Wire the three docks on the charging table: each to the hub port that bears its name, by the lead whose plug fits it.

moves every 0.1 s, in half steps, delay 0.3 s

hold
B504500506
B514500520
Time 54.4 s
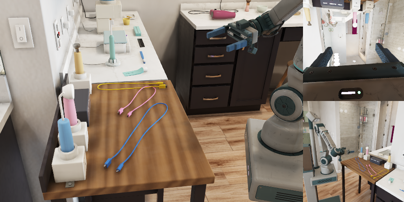C529 R559586504410520460542510410110e624523457

B525501535
B528501541
B521501530
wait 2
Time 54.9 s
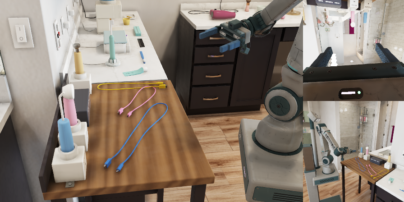C529 R549586501413520455548510413110e619523458

hold
hold
hold
hold
hold
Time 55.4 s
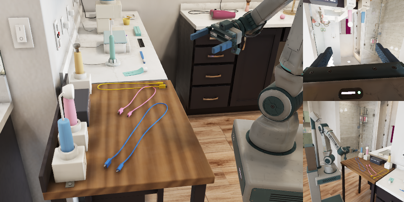C529 R544585499415520452551510414110e614523459

R498502501499500498500
R497504503499496494500
R495508509499492487500
R491514515498490481500
R487522519496488473500
R485528525495484465500
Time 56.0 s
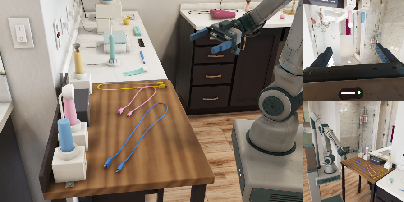C529 R544586499416521451552509415110e613523459

R481532531494480459500
R480538538495480452500
R479544545496480444500
R479548549499480441500e424518564
R475552556502482437500e422526569
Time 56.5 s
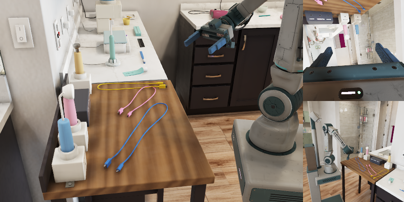C529 R541591504430539440562491422110e603523468

R474554563505484434500e418534571
R469556567508486432500e413542569
R465560571514488434500e413550569
R463560572517490437500e416558565
R461560573521494440500e418564562
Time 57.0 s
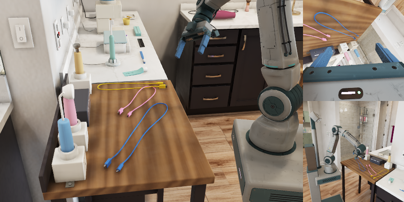C529 R536604518471566431560456433110e583528485

R456560573525496444500e423570557
R456560571529498449500e429572552
R456558567530500455500e435574545
R456556562531502462500e441574540
R459552554530504469500e450570534
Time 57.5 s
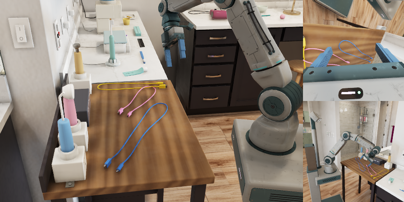C529 R526619537517579441535440429110e561543502

R463546548529504473500e458564528
R467540539528504479500e464558523
R473536532523504483500e471552518
R479530527518504487500e478542515
R485520520514504491500e484530509
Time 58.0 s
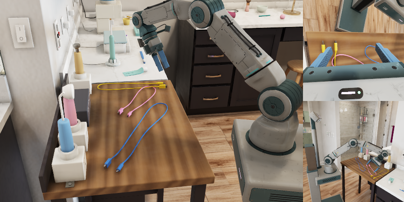C529 R515632553543582462515452414110e547562512

R491512513509504496500e490520507
R495508504505502497500e495510503
R498502501
R500500500
hold
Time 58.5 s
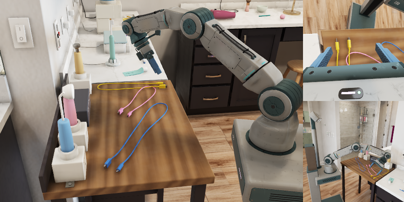C529 R510639559551581472507464407110e542572516

hold
R507510501500500500460
R514522502500498500460
R520532504500498500460
R520534504500498500460
R520532504500500500460
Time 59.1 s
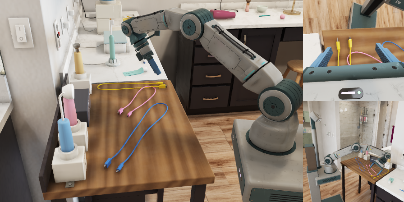C529 R510640560552581473506465407108e542572516

R515528504500500500479
R510526502
R503524501
R500524500
R500522500
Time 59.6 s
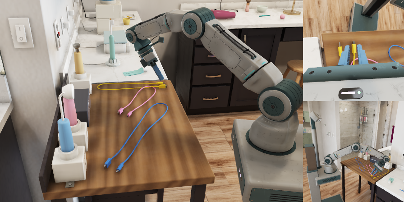C529 R515648560552581473507465407017e543572517

R501514497
R501508493
R501508488
R501510484
R501510484
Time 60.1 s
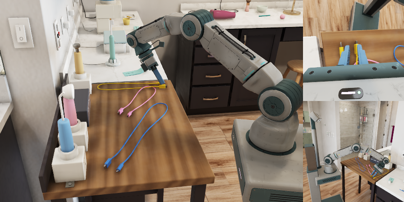C529 R516652561552581473507465407018e542574517

R502512486
R502512490
R502508495503500503500
R500500496517500503500
R500500496532500503500
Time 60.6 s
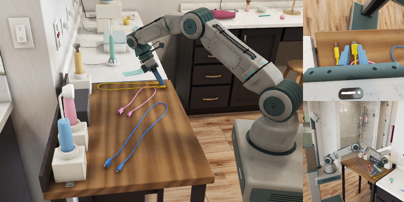C529 R516653557552581473507464407019e542572516

R498500496539500504500
R499500498539500504500
R500498500532500503500
R499500498525500502500e503476472
R499500498
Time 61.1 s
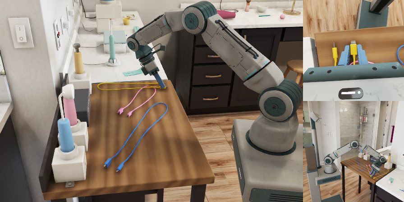C529 R516654556550586488508482402018e542564509

hold
hold
R500500500500500500496
hold
R500502500
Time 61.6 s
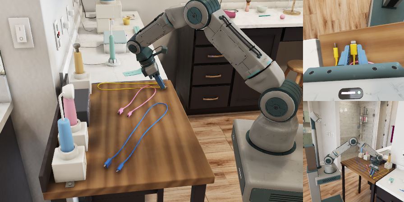C529 R516654556549587504508500400018e543559502

R500510500
R500518500
R500516500
hold
R500508500
R500504500500500500492
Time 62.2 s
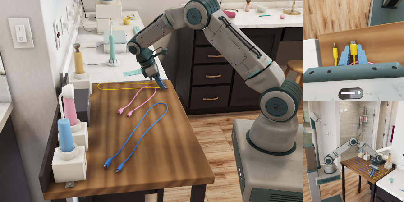C529 R516656556549587504508500400016e542559503

R500502500500500500492
R500502500501500502492
hold
hold
hold
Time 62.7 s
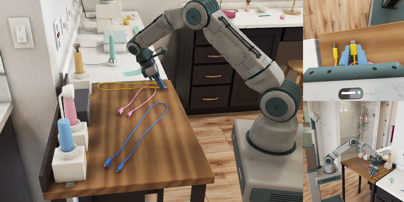C529 R516656556550587504508500400015e542559502

R497492499500496500500
R496480500500494500500
R493460499500486500500
R488448499500476500500
R484450494500466500500
R480460490499462498500
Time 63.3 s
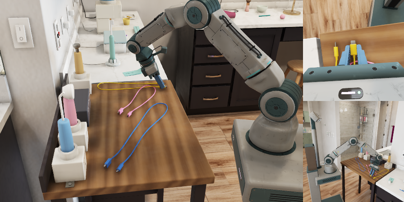C529 R516653556549587506511500401015e543558502

R474472488499460498500
R471478485500460500500
R473480484500460500500
R470480483500460500500
R471482485500460500500
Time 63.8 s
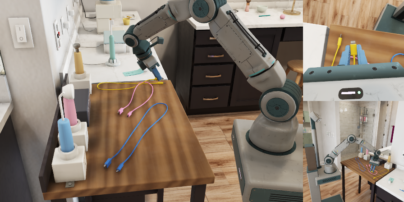C529 R510643554545587520541500409015e545552495

R471482485501460502500
R473480484501460502500e519478485
R472482482500460500500e518480487
R470486483500460500500e516484488
R467490482500460500500
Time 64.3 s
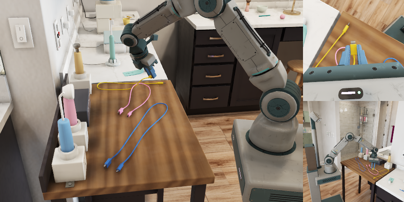C529 R503638550535587535570500429015e548546489

R467494480500460500500
R467498482500458500500
R467500480500458500500
R466498478500460500500
R466498478500460500500
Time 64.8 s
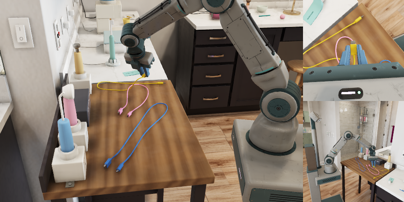C529 R495635545521587545591500458015e552542486

R467498480501460502500
R468500479501460502500
R467500480500460500500
R466500478500460500500
R466498478500460500500
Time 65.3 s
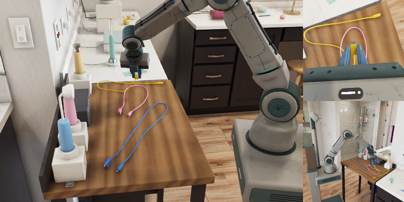C529 R486635540503587550600501493015e555540483

R466498478500460500500
R466500478500458500500
R467500480500460500500
R468500477498460501500
R466500478499460503500e509500520
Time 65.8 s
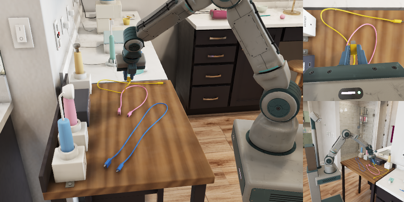C529 R477635534486587548596500529015e557538483

R466500478501460502500
R468504479500460500500
R469508477500458500500
R470512478500458500500
R471514480500460500500
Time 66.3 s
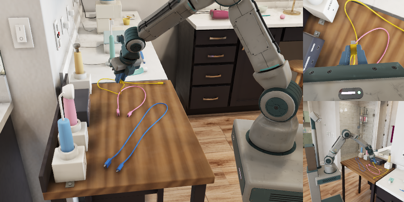C529 R469635529469587540579500561015e559538486

R471518480500460500500
R471520480498460501500
R471518480498460501500
R471518480500460500500
R473520479501460502500
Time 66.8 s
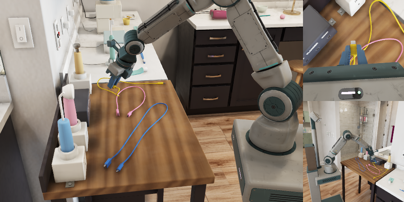C529 R461639523458587526552500585015e559541493

R472520478501460502500
R471522480500460500500
R470524483500458500500
R470528487498460501500
R472528493498464501500
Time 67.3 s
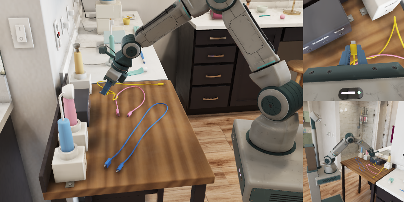C529 R454643518451587509519500598015e558548505

R478524495500472500500e490552546
R487516495500482500500e494536529
R495506498500492500500e498518514
hold
hold
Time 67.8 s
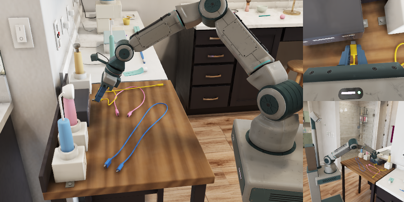C529 R447650516451587494489501599015e556561520

hold
R499496494500498500500
R498494490502498499500
R493494490501498497500
R488498492
R478500495
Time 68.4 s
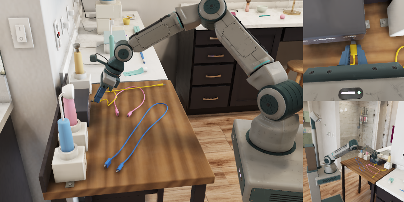C529 R446649515451587492486501599015e555564521

R472500497
R469500495
R466502494
R469502495
R468502493
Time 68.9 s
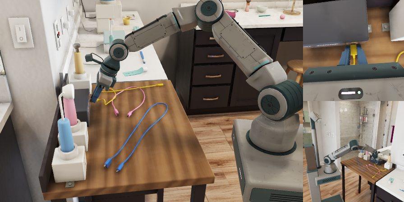C529 R443649514453588492485501599016e552565520

hold
hold
R485500496
R499500498
R504500498
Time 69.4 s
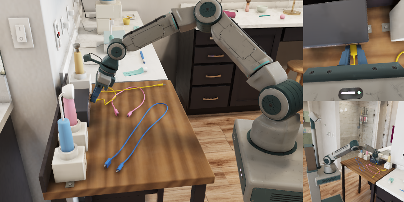C529 R443649514455589493486501599015e550566519

hold
R501500497
hold
R502498499500500500514
hold
R501498497
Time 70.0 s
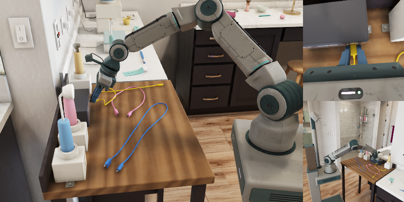C529 R443649514452587493486500599015e552564520

hold
R501500502
R506492504
R510484502500502500500
R517472503500508500500
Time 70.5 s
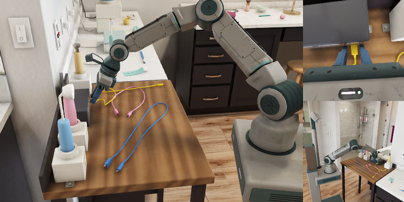C529 R443649513452587493486500599029e552564519

R523468507500516500500
R527472516500526500500
R530482522500534500496
R530492526500540500500
R530496526501540502500e509462456
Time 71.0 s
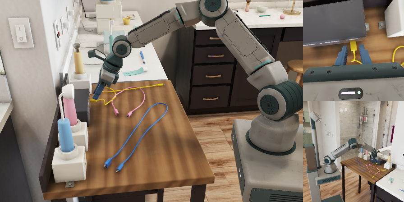C529 R447644515451587496491500600029e556559517

R530500528501540502500
R530500528500540500500
R530498528500540500500
R530498526500540500500
R531500525500542500500
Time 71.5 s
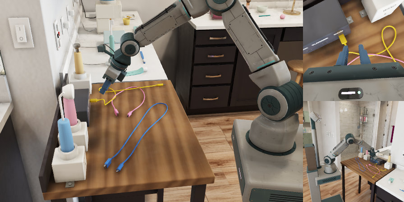C529 R454642521452587512524500597025e559549507

R530500526500542500500
R531500525500540500500
R532500527500540500500
R532500527502540499500
R531502525501540497500
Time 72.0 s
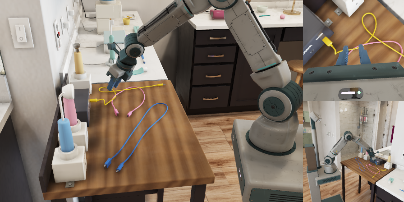C529 R462642528459587528557501582025e557543495

R531502525499540498500e491498486
R530500528500540500500e493500490
R532500527500542500500e491502489
R531500523500542500500e490504487
R531500525500540500500e490504492
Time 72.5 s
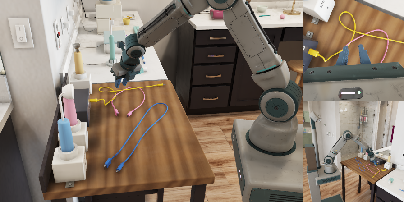C529 R470642534472587540582500557025e555541488

R531500525502540499500e489504494
R533500524502540499500
R531502523500540500500
R531500525500540500500
R532500527500540500500
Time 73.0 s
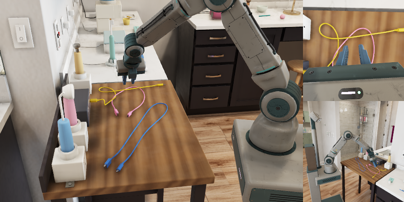C529 R479642541488587548597500524025e553542486

R532500523500540500500
R532500523500540500500
R532500523500540500500
R531500525502540499500
R532502523502540499500
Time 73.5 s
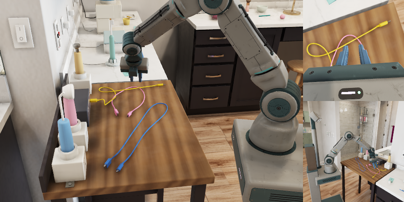C529 R487642547506587550599501488025e550544486

R531502523500540500500
R531500523500540500500
R533500524499540498500
R532500521499540498500
R532500523500540500500e494518525
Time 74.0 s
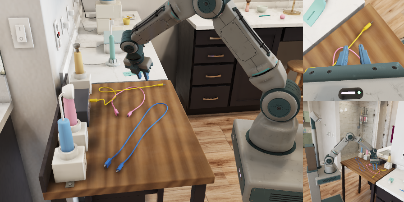C529 R495642553523586545589501454025e547547488

R532500523500540500500
R531500523500540500500
R530502522500540500500
R530504522500540500500
R531510519500540500500
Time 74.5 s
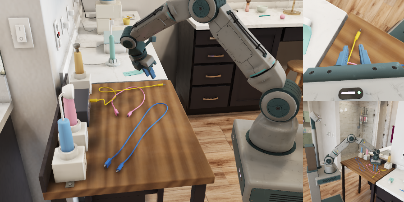C529 R503643559538586534567500426025e545551493

R526516514500536500500
R519518509500528500500
R511516504500518500500
R504510500
hold
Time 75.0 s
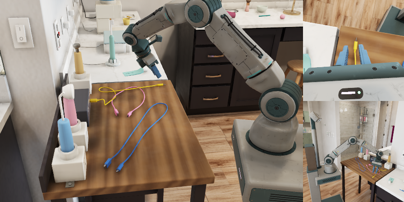C529 R511644563547586519537500407025e543557499

hold
hold
R501506497500504500500
R503512497500508500500
R504522494500512500500
R505530496500512500500
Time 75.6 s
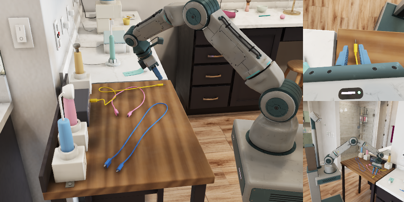C529 R512647564548586515529500404025e542559501

R503532497
R504530498
R502522499
R503516501
hold
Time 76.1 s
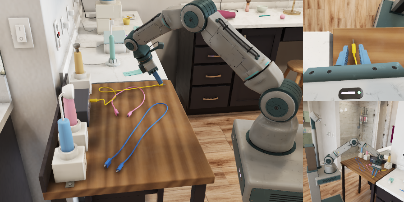C529 R513653563549586511522500402025e540561502

hold
R500500500500500500474
hold
hold
hold
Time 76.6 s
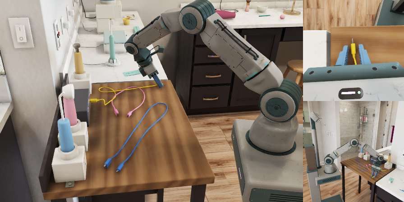C529 R513656563549586511522500402025e539563503

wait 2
R500490500
R497478499500496500500
R493460499500486500500e514478491
R488448499500476500500e517470485
R482450499502468499500e518468481
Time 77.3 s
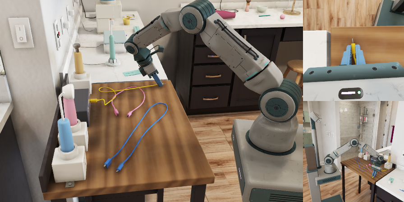C529 R513655563549586511522500402009e539562503

R477460497500462500500
R474472496500460500500
R474476496500458500500
R472478497500458500500
R472480497500460500500
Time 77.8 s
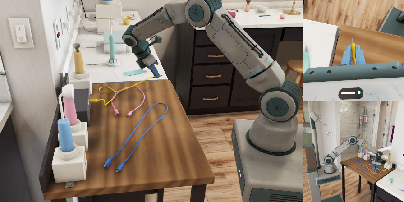C529 R509644563545586523546500411009e543556499

R471480498500460500500
R472482496500460500500
R470480496500460500500
R472482496500460500500
R469486495500460500500
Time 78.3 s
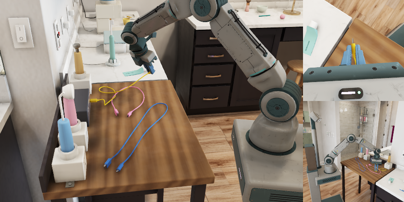C529 R502639562534586538575500433009e546550494

R467490495500460500500
R465494496500460500500
R465496496501460502500
R464498494501460502500
R464500494500458500500
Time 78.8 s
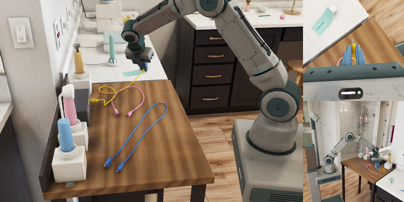C529 R494635561519586547593500464009e549546491

R464500493500458500500
R466500494500460500500
R466498494500460500500e516496515
R464498494498460501500
R464498494498460501500
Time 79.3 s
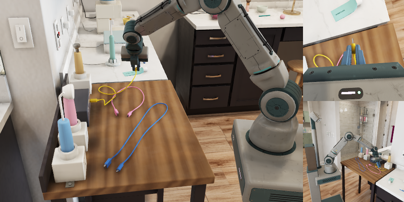C529 R485635559500586551600500500009e552544491

R464498493500460500500
R463500491500460500500
R465500492500460500500
R466500494500460500500
R466498494501460502500
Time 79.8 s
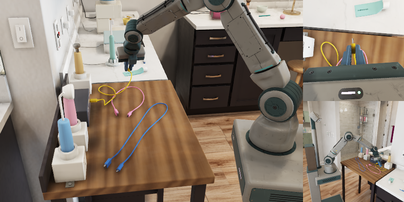C529 R475634558483586547594500535009e555544494

R466502494500460500500
R466506494500460500500
R468512493498458501500
R470516492498458501500
R472518493500460500500
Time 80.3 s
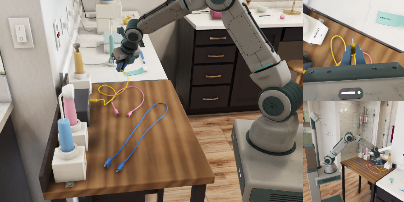C529 R467635556468587538576500565009e557545500

R470518492500460500500
R472520491500460500500
R472520493500460500500
R472520491500460500500
R472520491500460500500
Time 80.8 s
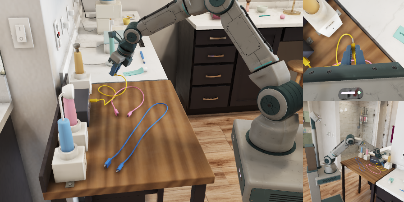C529 R459639554456587524548500588009e559551511

R472522491500458500500e501558555
R470524492500458500500
R471528494498462501500
R471528494500464500500
R477524493500472500500
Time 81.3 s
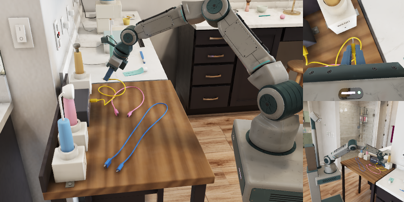C529 R451644552451587507513500599009e560563524

R484516494501482502500
R494506496501492502500
hold
hold
R500500500
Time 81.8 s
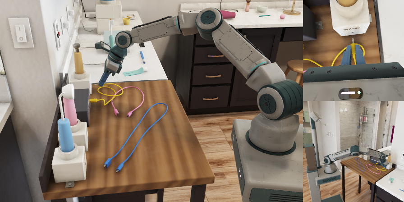C529 R446649550450587494489500599009e557577532

R498500501
R494500501500498500500
R489500501
R485498500
R481498498500498500500
R479500497
R476500496
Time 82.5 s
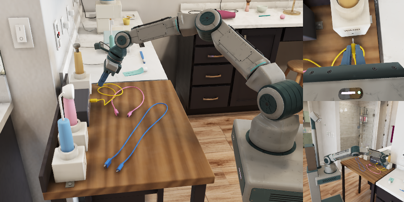C529 R444649551450587494487500599009e556578532

R474500496
R469500495
R467500495
R463500495
R464502494
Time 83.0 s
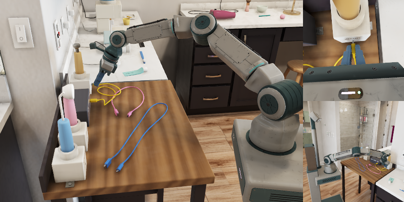C529 R440649550451587493486500599009e551581530

R471500494
R471500494
hold
R472500493
R485500496
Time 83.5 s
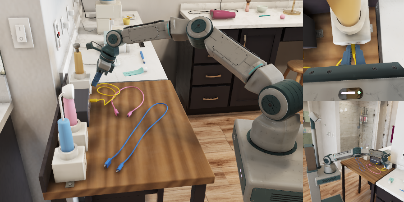C529 R438649550454588493486501599009e547584528

R499500498
R502500499
R502500499
hold
R502498499
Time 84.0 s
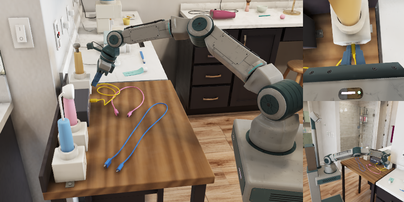C529 R438649550452587494487499599009e548582529

hold
R503498501498500501520
hold
hold
R499502498
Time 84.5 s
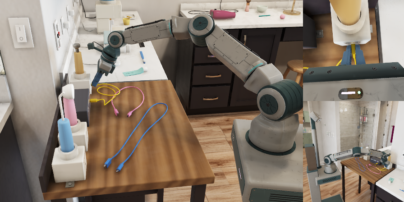C529 R438649550451587493486500599014e549582529

R499500498
R504492498
R509482500502498499500
R518470496503492501500
R523466494503484501500
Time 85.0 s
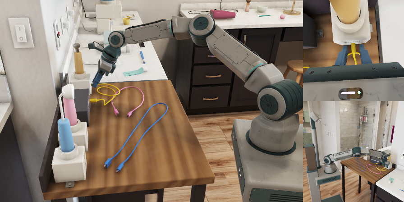C529 R439649550451587493487500599029e550582530

R526472484504472500500
R522486472507464501489
R520496462508460503500e524504518
R522498461506460504500
R521500460505460502500
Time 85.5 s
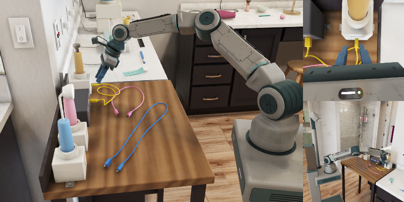C529 R444642548452587489473497596027e555578531

R521502460506460504500
R520502458506460504500
R522500461506460504500
R521498460505460506500
R521500460505460506500
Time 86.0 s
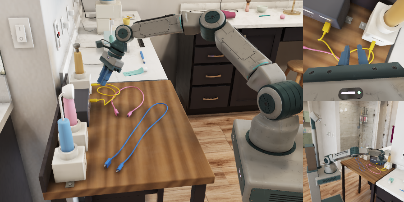C529 R449642538455586478441490580018e560578535

R522502461505460506500
R521502460504460505500
R521500460503460505500
R522498461503460507500
R522500461502458508500e509522514
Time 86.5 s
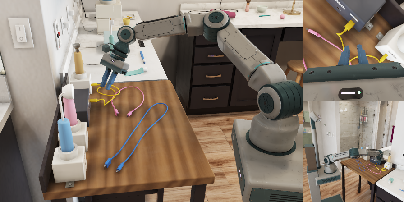C529 R454643528461586467417483554018e563580537

R524502460502458508500e504524514
R523500463502460508500e502520510
R522500461502460508500e501516506
R522500461501460506500e498518505
R523502463501460506500
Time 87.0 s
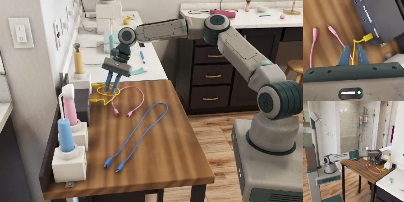C529 R460642518469584456405476520018e565584540

R521502464499460507500
R521502464499460507500
R519508465497462508500
R517516470497464508500
R512520479498472505500
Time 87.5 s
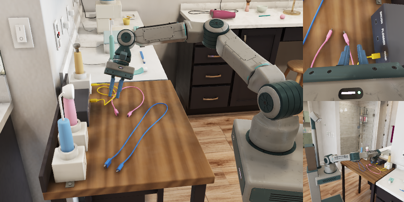C529 R465643508481583448406469486018e564588541

R506516489499482503500
R504508494
R502504499500498500500
hold
hold
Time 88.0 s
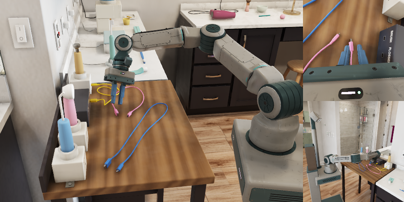C529 R468646503490582443413465464018e561594542

R509516496500498500500
R517532490
R515534493500498500500
R505526497
R497514499
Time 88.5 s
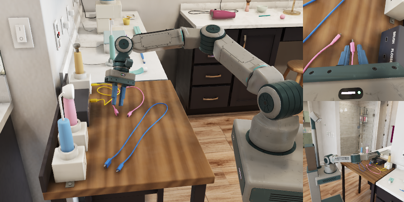C529 R470649502491582443414465463018e561594542

R494510496
R490510493
R486512493
R486512493
R489514494
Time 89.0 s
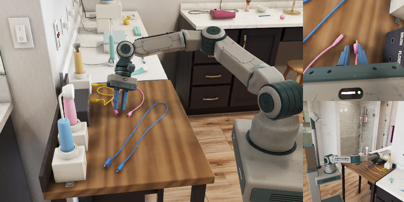C529 R470652501491582443414464463019e562596543

R494512496
R494506496503500497500
R494502496507500486500
R494502496512500473500e448488464
R497502497516500464497
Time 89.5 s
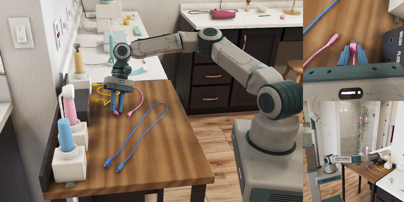C529 R468654500491582443414465463018e560597542

R497500499516500464496
R499500498514500469490
R499500498510500478500
R499500498506498489500
hold
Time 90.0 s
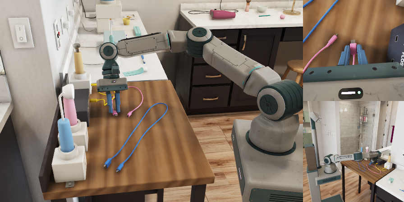C529 R466654500512587452408491461017e548594533

hold
R500500500500500500507
R500500500
R500502500
R500510500
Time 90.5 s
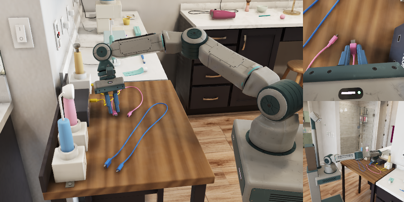C529 R466654499519587455408500460017e542594528

R502518499
R502516499
hold
R500508500
R500506500501500497490
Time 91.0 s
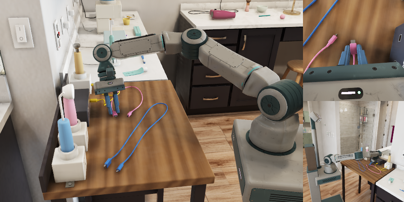C529 R466655499519587455408499460016e542595528

R500504500
hold
hold
hold
hold
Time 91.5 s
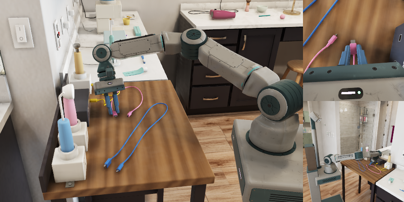C529 R466655499520587455408500460015e541595528

R501494502500502500500
R500482504500506500500
R498462505500514500500
R495450504500522500500
R494452501500532500500e526472512
R494460496500538500500
R495472494500540500500
R494478492500540500500
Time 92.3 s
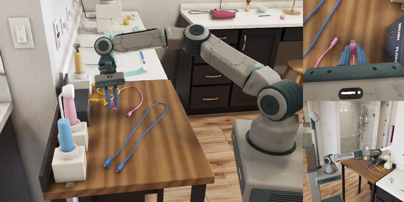C529 R466648500514587453404500471015e544591529

R493482490500540500500
R493482490498540501500
R495486489500538500500
R494488487500538500500
R492490484500540500500e527470501
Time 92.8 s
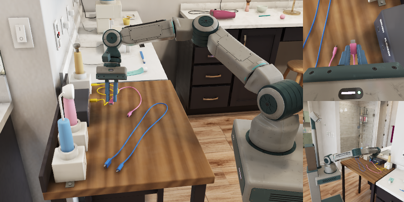C529 R464641498497587452400500506015e552583532

R492494484500540500500
R492496484500540500500
R492498482500540500500
R492498482500540500500
R492498484500538500500
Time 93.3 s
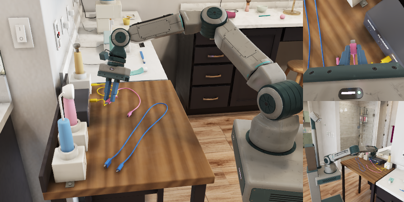C529 R462639495481587455408500540015e559575532

R493500485500538500500
R494504487500540500500
R495510489500540500500
R493512490500540500500
R494514492500540500500
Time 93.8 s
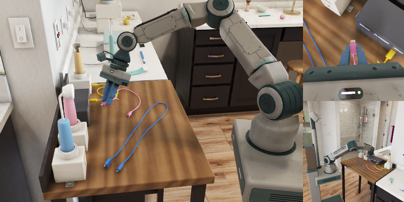C529 R460639490466587465428500569015e562564527

R494516492500540500500
R492520493500540500500
R486522493502538499500
R478524495502536499500
R474524496502534499500
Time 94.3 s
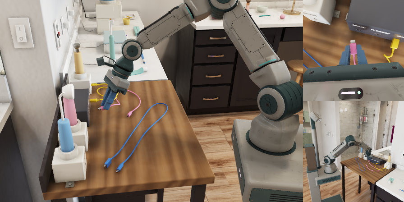C529 R459643488456587478457501590015e562553516

R479520498500528500500
R487512500501518502500
R494506501
R498502501500502500500
hold
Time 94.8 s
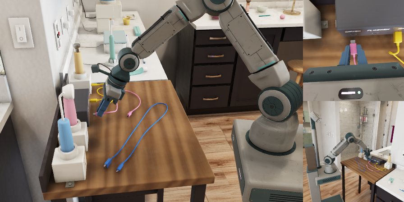C529 R454649487452587492484500599015e554548500

hold
hold
R493502499500502500500
R488502497
R481502498
R479500497
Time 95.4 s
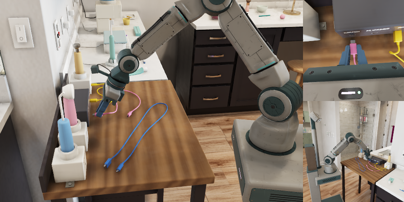C529 R453649487452587493486500599015e553547499

R476500496e485516505
R473500495
R467500495
R464502494
R467502495
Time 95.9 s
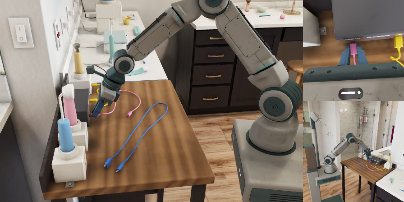C529 R449649486452587493487500599015e549550498

hold
R468502493
hold
R471502494
R485500496
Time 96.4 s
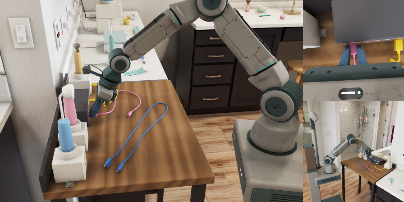C529 R448649486455589493486500599015e547552499

R500500500
R503500501
hold
R502498499
hold
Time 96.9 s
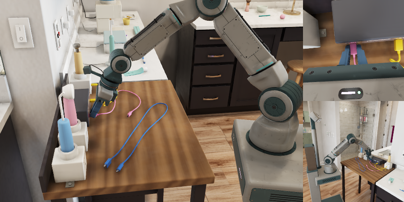C529 R448649486453588493487500599015e548551498

R503498501500500500514
R502498499
hold
hold
hold
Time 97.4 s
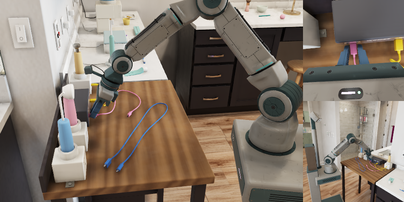C529 R448649486452587493487500599029e549550499

R505492502
R510484502500498500500
R520472504503492501500
R529466506505486502500
R538472511510476502500
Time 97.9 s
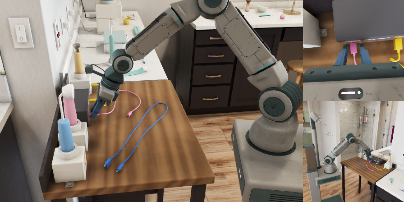C529 R448648486452587493487500599029e550550498

R542484516512468501484
R545494521512464503500
R546498523513462505500
R548500522511462506500
R548502522511462506500
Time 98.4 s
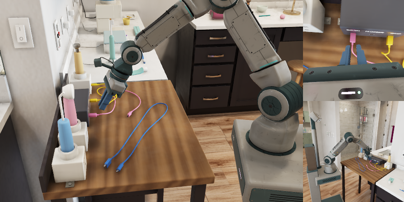C529 R457642489452587490468493594013e558546503

R548500524512462508500
R549500521512462508500
R549500521510464508500
R548502524509464509500
R548502524509462509500
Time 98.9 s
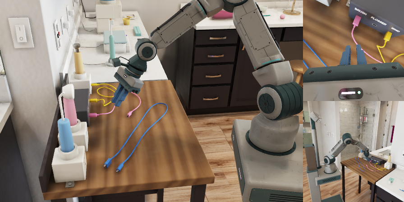C529 R469642495451586484439480577013e571547514

R545504521509462511500e559544565
R536510512508464512500e547548560
R525518506505468511500
R512520497503474507500
R504518494503482505500
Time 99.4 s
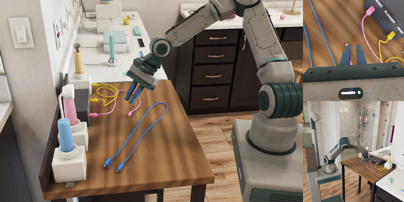C529 R481643500451583475420468551013e586554529

R500510496
hold
hold
hold
R496522491500498500500
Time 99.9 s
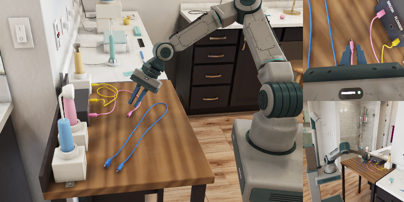C529 R484646500451581469415462537013e590563537

R492542482500496500500
R492542482
R497526493
R500512500
R499504503
R495504504
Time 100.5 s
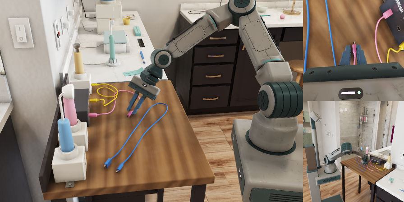C529 R482653497451581468414463535013e586565537

R489504505
R487506506
R489506505
R493504503
R495502503500500496500
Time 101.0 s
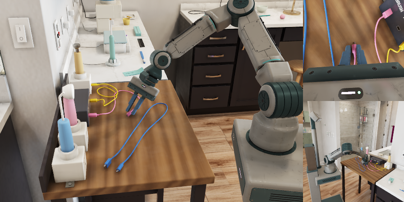C529 R481653497451581468414462535014e585565537

R495502503495500485500
R496502502489500472500
R496502500486500465500
R497500499485498463500
R497500499485498467500
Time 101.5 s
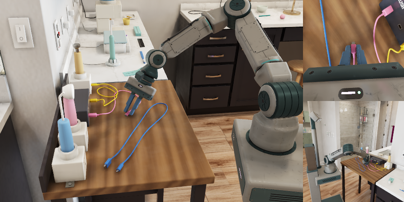C529 R479654498457584466412469536014e582568538

R498502501487500473500
R500502500
R499500498499500494500
hold
R500500500500500500496
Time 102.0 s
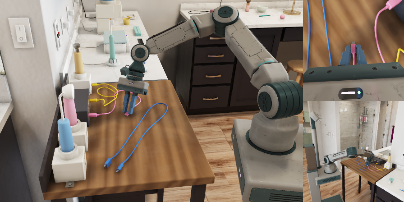C529 R479655499481588456407499538014e572576539

hold
R500500500500500500496
R500500500
R500506500
R500514500
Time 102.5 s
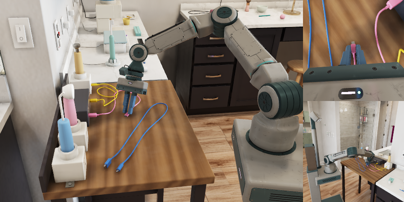C529 R479655499482588456407500538012e571576539

R500518500
R500518500
R500510500
R500508500
R500506500500500500494
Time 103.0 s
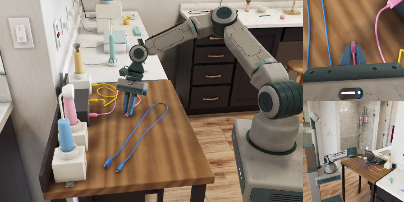C529 R479655499482588456407500538012e570576539

R500504500500500500494
R502504499500500500494
hold
hold
R502504499501500497500
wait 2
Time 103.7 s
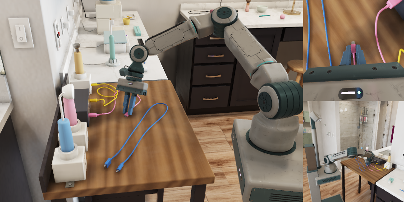C529 R479655499481588456407499538011e571576539

R501494502500502500500
R501482502500506500500
R499462498500514500500
R496450491500524500500
R487454466498534501500e509450472
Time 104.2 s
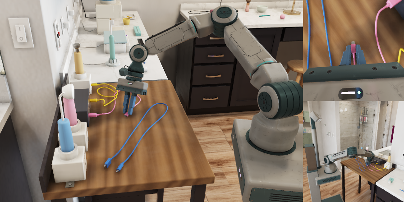C529 R479655499482588456408500539011e571576539

R479470439498538501500e494444459
R471486414497540499500e472438440
R466492403499542498500e460432424
R465496400500542500500
R467496399500542500500
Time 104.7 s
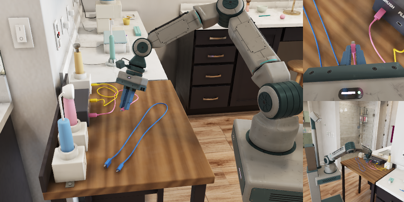C529 R476646490471588462421500561011e573565533

R467496399500542500500
R467496401500542500500
R467502414500540500500
R468508431498540501500
R467516458498540501500
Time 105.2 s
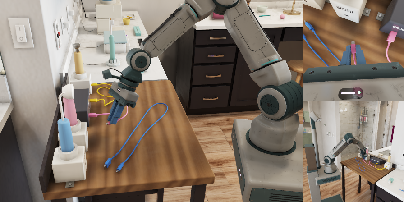C529 R467645465459588474448501585011e561548508

R468520477501538502500
R476520491501528502500
R486514498500518500500
R495508503500510500500
hold
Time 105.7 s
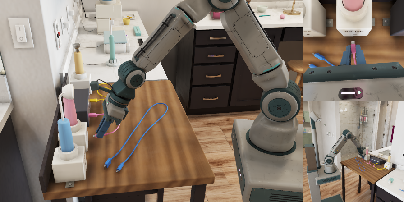C529 R458648452452587489480501598011e551541479

R500500500
hold
hold
R496500500
R489500501
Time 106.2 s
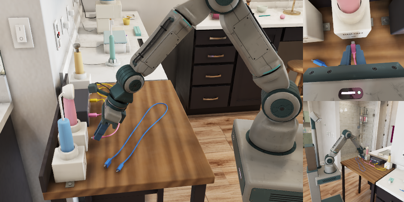C529 R457650452452587492486501599011e549541473

R483498501497502499500
R482498499
R477498497
R474500496
R469500495
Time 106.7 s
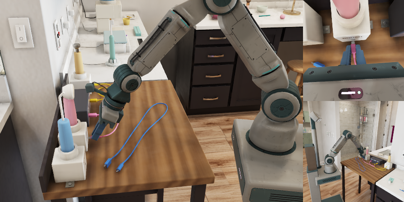C529 R455650452452587491486503599011e548542474

R464500494
R469500495
R469500495499500507500
hold
hold
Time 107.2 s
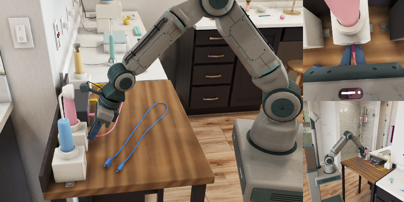C529 R452649452455589492486502599011e545544475

R486500498
R500500500
R504500498
hold
R502498499
hold
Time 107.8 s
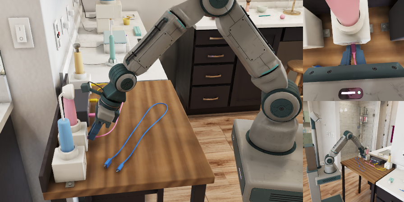C529 R452650452453588491486502599011e546544475

R501498502500500500519
hold
hold
R502500499
R502500499
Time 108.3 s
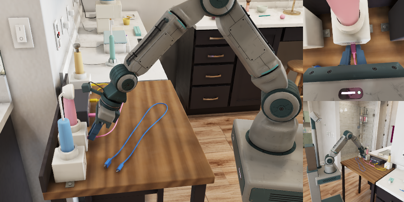C529 R452649452452587491486502599028e546543475

R504492500
R510482502500498500500
R518472501503492501500
R523468494505484502500
R526474486510476502500
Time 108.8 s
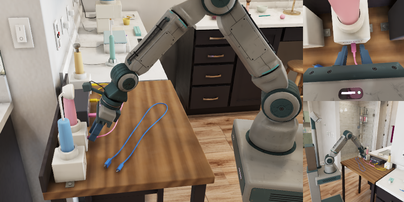C529 R453648452452587491486502599030e547543474

R525484478512468503488
R523494469512462503500
R523498468511462506500e508500518
R522500466511462506500
R524500465512462508500
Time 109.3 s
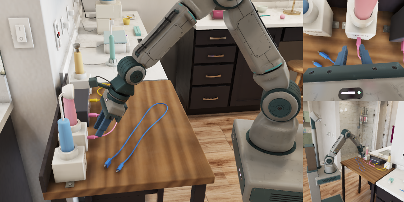C529 R459642449452587488467494594019e553539477

R523500465512462508500
R524500467510462508500
R523500468509462509500
R523502468509462509500
R524502467509462511500
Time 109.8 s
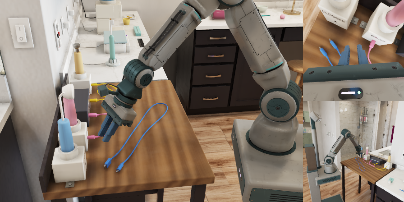C529 R465642440452586481438482576018e555538480

R523502468508462512500
R517508470508464512500
R512516474505466511500
R506520480503474507500
R501518488503482505500
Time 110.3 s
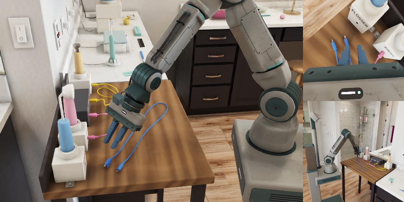C529 R471643431452583472419470550018e557538483

R499510494
hold
hold
hold
R500518491500498500500
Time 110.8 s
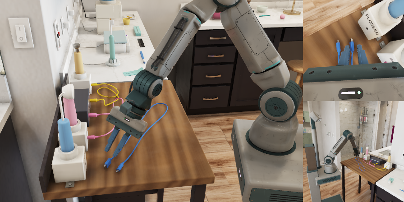C529 R472647428453581466413464534018e553541485

R501536482500496500500
R501538482
R499526494
R498514501
R495508504
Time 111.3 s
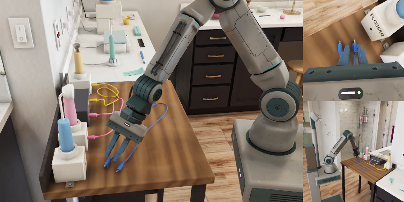C529 R472651425454581465413465533018e551542483

R489508505
R485510507
R487510506
R491512504
R493510503
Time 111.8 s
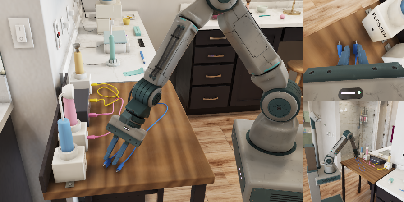C529 R470653425453581465413464533019e549543480

R495508503499500494500
R495504503494500483500
R497504503489500472500
R495502504486500465500
R497502499485500463500
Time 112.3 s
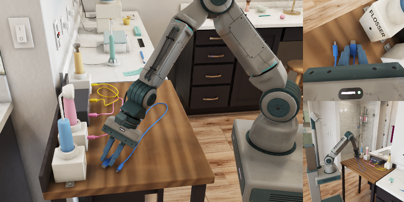C529 R468654426455582465412466533018e546545483

R499500498488500468500
R500500500491500476500
hold
hold
hold
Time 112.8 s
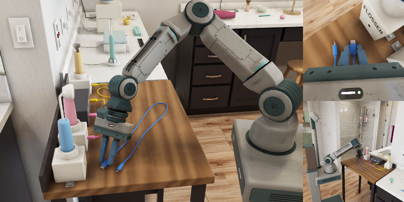C529 R467654427479587456407496536018e539564504

R500502500500500500497
hold
R500506500500500500497
R500516500
R500522500
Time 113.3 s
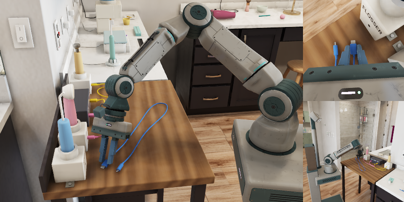C529 R467654427483587454407500535016e538567506

hold
R497512499
R497508499
R499506498499500498492
R499506498500500500492
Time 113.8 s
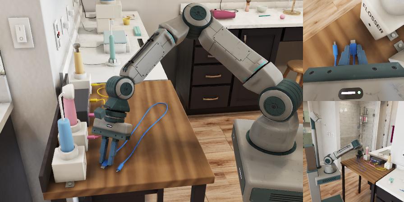C529 R467655427482587454407500536016e537568506

R499506498500500500492
hold
hold
hold
R500496500
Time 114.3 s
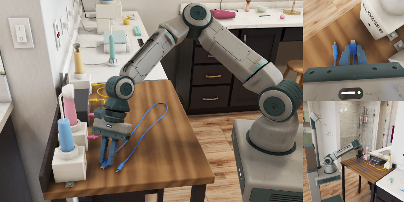C529 R467655427482587454407500536016e537567506

R499484503500504500500
R501464511500512500500e519478502
R499452522500518500500e530464504
R495456546500526500500e539460508
R490468569500530500500e545462512
R486482590500532500500e545472521
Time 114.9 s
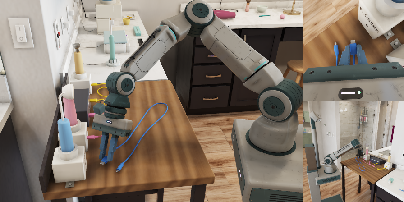C529 R467651428480587455409500541016e539565506

R482490605500534500500
R481496612500534500500
R482498614500534500500
R481498612500532500500
R481496612500532500500
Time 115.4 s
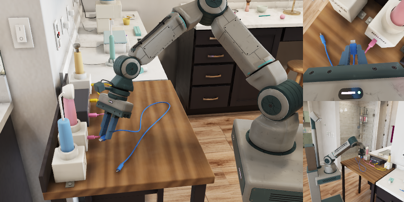C529 R464645449469587462423500564016e550557510

R483498611500534500500
R483498611500534500500
R483498611500534500500e521502517
R482500610500534500500
R482506590500532500500
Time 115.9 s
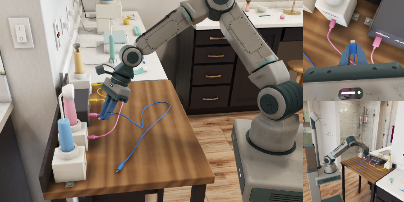C529 R460644477459587472445501583016e559554515

R477510565502532499500
R474518534502532499500
R474522514501530502500
R479520503501522502500
R487512500500514500500
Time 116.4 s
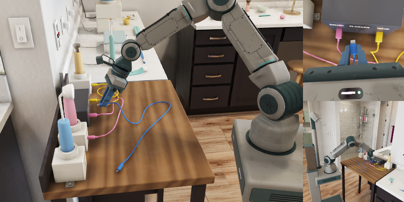C529 R455646500453587485471501596016e561555517

R493506499
R497502499500502500500
R500500500
hold
hold
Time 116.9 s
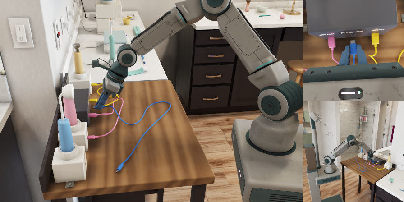C529 R451649501451587492485501599016e555553510

R495500498
R488500499502502499500
R483500497
R479500497
R476500496
R472502497
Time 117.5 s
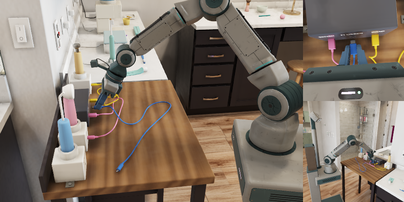C529 R449649501451587493486500599016e554554509

R469500495
R464500494
R469500495499500503500
hold
R469500495
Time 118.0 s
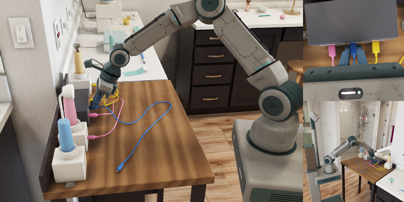C529 R446649500453588493486500599016e550556508

hold
R472500493
R486500498
R500500500
R504500500
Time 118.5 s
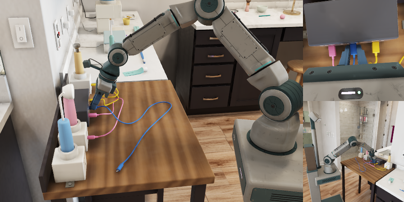C529 R445649500455589493486501599016e548557508

hold
R502498499
hold
R503498501500500500514
R502498499
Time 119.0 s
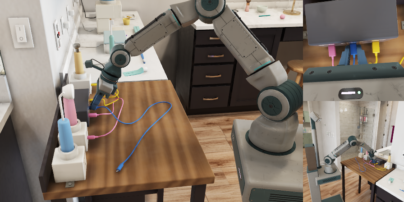C529 R445649500452587493486500599016e550556508

hold
hold
hold
R505492502
R511482499500498500500
R520470491500492500500
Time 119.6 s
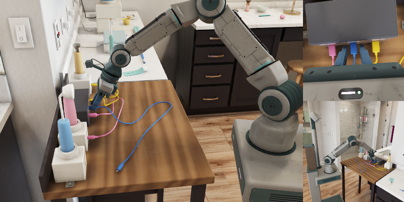C529 R446649500452587493486500599030e550555508

R529468476500484500500
R536474450500474500500
R542484423500466500496e526490514
R543494403499462498500
R544500394499462498500
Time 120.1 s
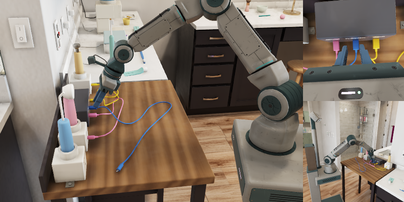C529 R450644498452587491481500598030e555552509

R546500389499462498500
R547500386500462500500
R546500389500462500500
R546500389500462500500
R546500391499462498500
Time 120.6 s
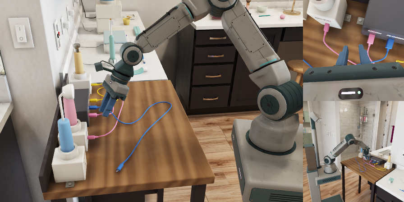C529 R460642474458588476451500587026e559550510

R546500391499462498500e482510495
R545500391499462498500
R545504396500462500500
R536510411500462500500
R525516429500466500500
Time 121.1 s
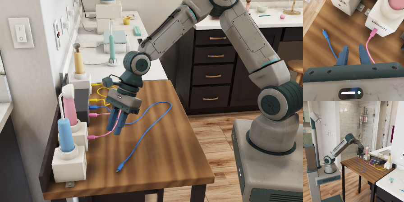C529 R472642446468588464425500566026e557549507

R511520457500474500500
R505518478500482500500
R500510491
R499502498
hold
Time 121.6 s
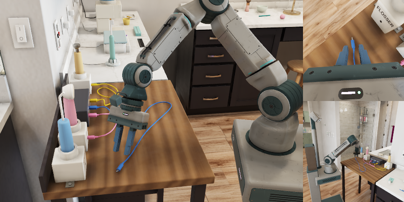C529 R480645426481588457409500541026e548554504

hold
hold
R499506498500498500500
R497514497
R495524494500498500500
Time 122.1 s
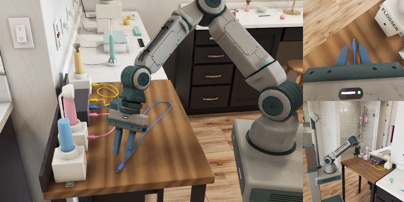C529 R480646425482588456407500537026e547556505

R495530494500498500500
R497532493
R498530496
R499524498
R499514498
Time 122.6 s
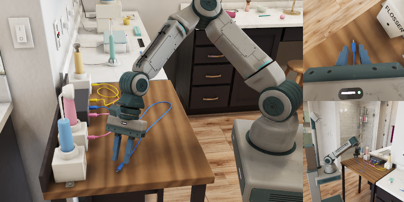C529 R479651423483588456406500535026e544558504

R500506500
hold
hold
R500502500500498500474
hold
hold
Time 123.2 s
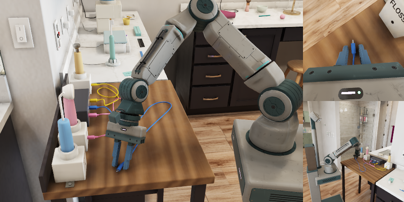C529 R478656423483588456407500536026e541560503

hold
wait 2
R503492501499502498500
R503482501499506498500
R500464504500512500500
R498454505500520500500
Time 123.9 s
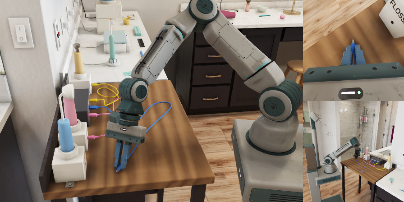C529 R478656423483588456406500535009e541561503

R493454503500528500500
R489466501500534500500
R485482496500538500500
R482492495500538500500
R481496493500538500500
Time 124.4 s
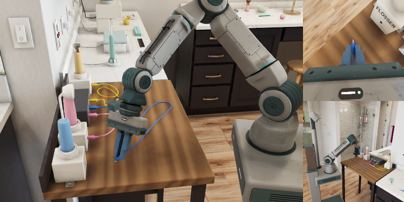C529 R478646424476588459413500550009e547553500

R480498494501538502500
R481498493501538502500
R481496491500538500500e508476430
R480498494502538499500e507482433
R480500494502538499500e505486429
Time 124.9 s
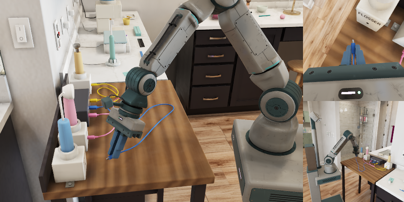C529 R473645422464588469435500576009e551542484

R480506494500536500500e501490427
R476512496500536500500e498496428
R472518497500536500500e491506432
R474522496501534502500e487510438
R481518498501526502500e489510452
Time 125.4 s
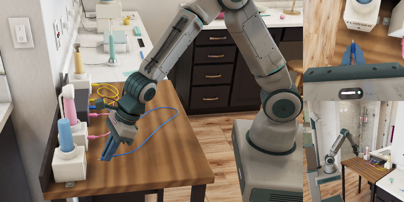C529 R468646421456588482463500593009e552538466

R487512500500516500500e492508468
R494506501500508500500e497504484
hold
hold
hold
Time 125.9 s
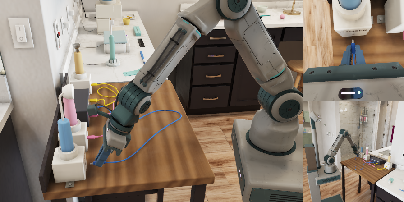C529 R463650420453588493485500599009e550540453

R494500501
R487500501
R483500501
R480500500
R475500498
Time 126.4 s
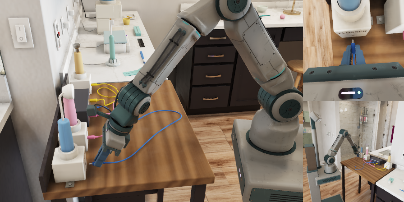C529 R462650420453588493485500599009e549540452

R472500496
R467500495
R463502495
R467502495
hold
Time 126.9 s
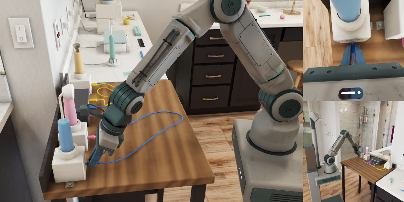C529 R458650420454589494486500599009e546543453

hold
R488500497
R500500500
R503500501
hold
R503498501
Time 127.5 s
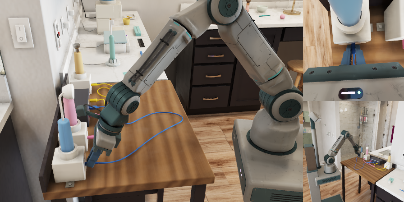C529 R457650420455589494486500599009e544544454

hold
R501498502500502500520
hold
hold
hold
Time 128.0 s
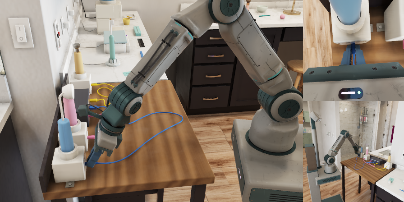C529 R457650420453588493485500599009e546543453

R504500498
R506492499
R512482501
R520464506
R534450506
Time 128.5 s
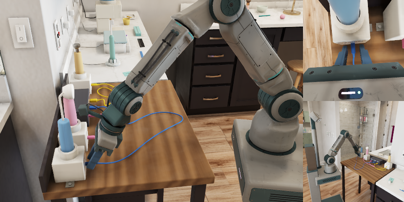C529 R457650420453588493486500599029e546542453

R550434508
R565426507
R569422512
R567428511
R552446507
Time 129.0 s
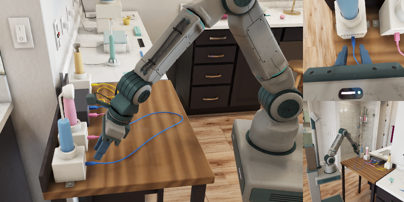C529 R464640421453588493486500599029e555536456

R535464504
R516482501
hold
hold
hold
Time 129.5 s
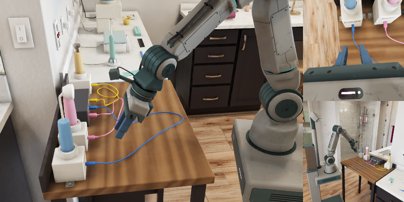C529 R479624423453588494486500599029e574527458

hold
hold
hold
hold
hold
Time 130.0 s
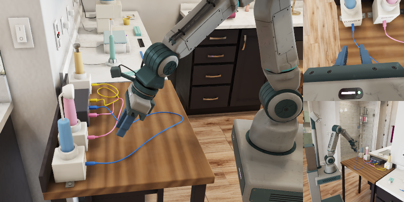C529 R480624423453588494486500599029e575527459

hold
hold
hold
hold
hold
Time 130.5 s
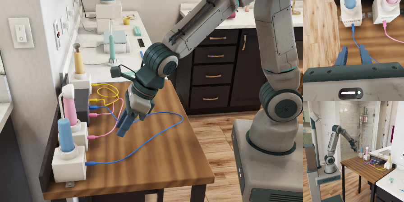C529 R479624423453588494486500599029e575527459

done
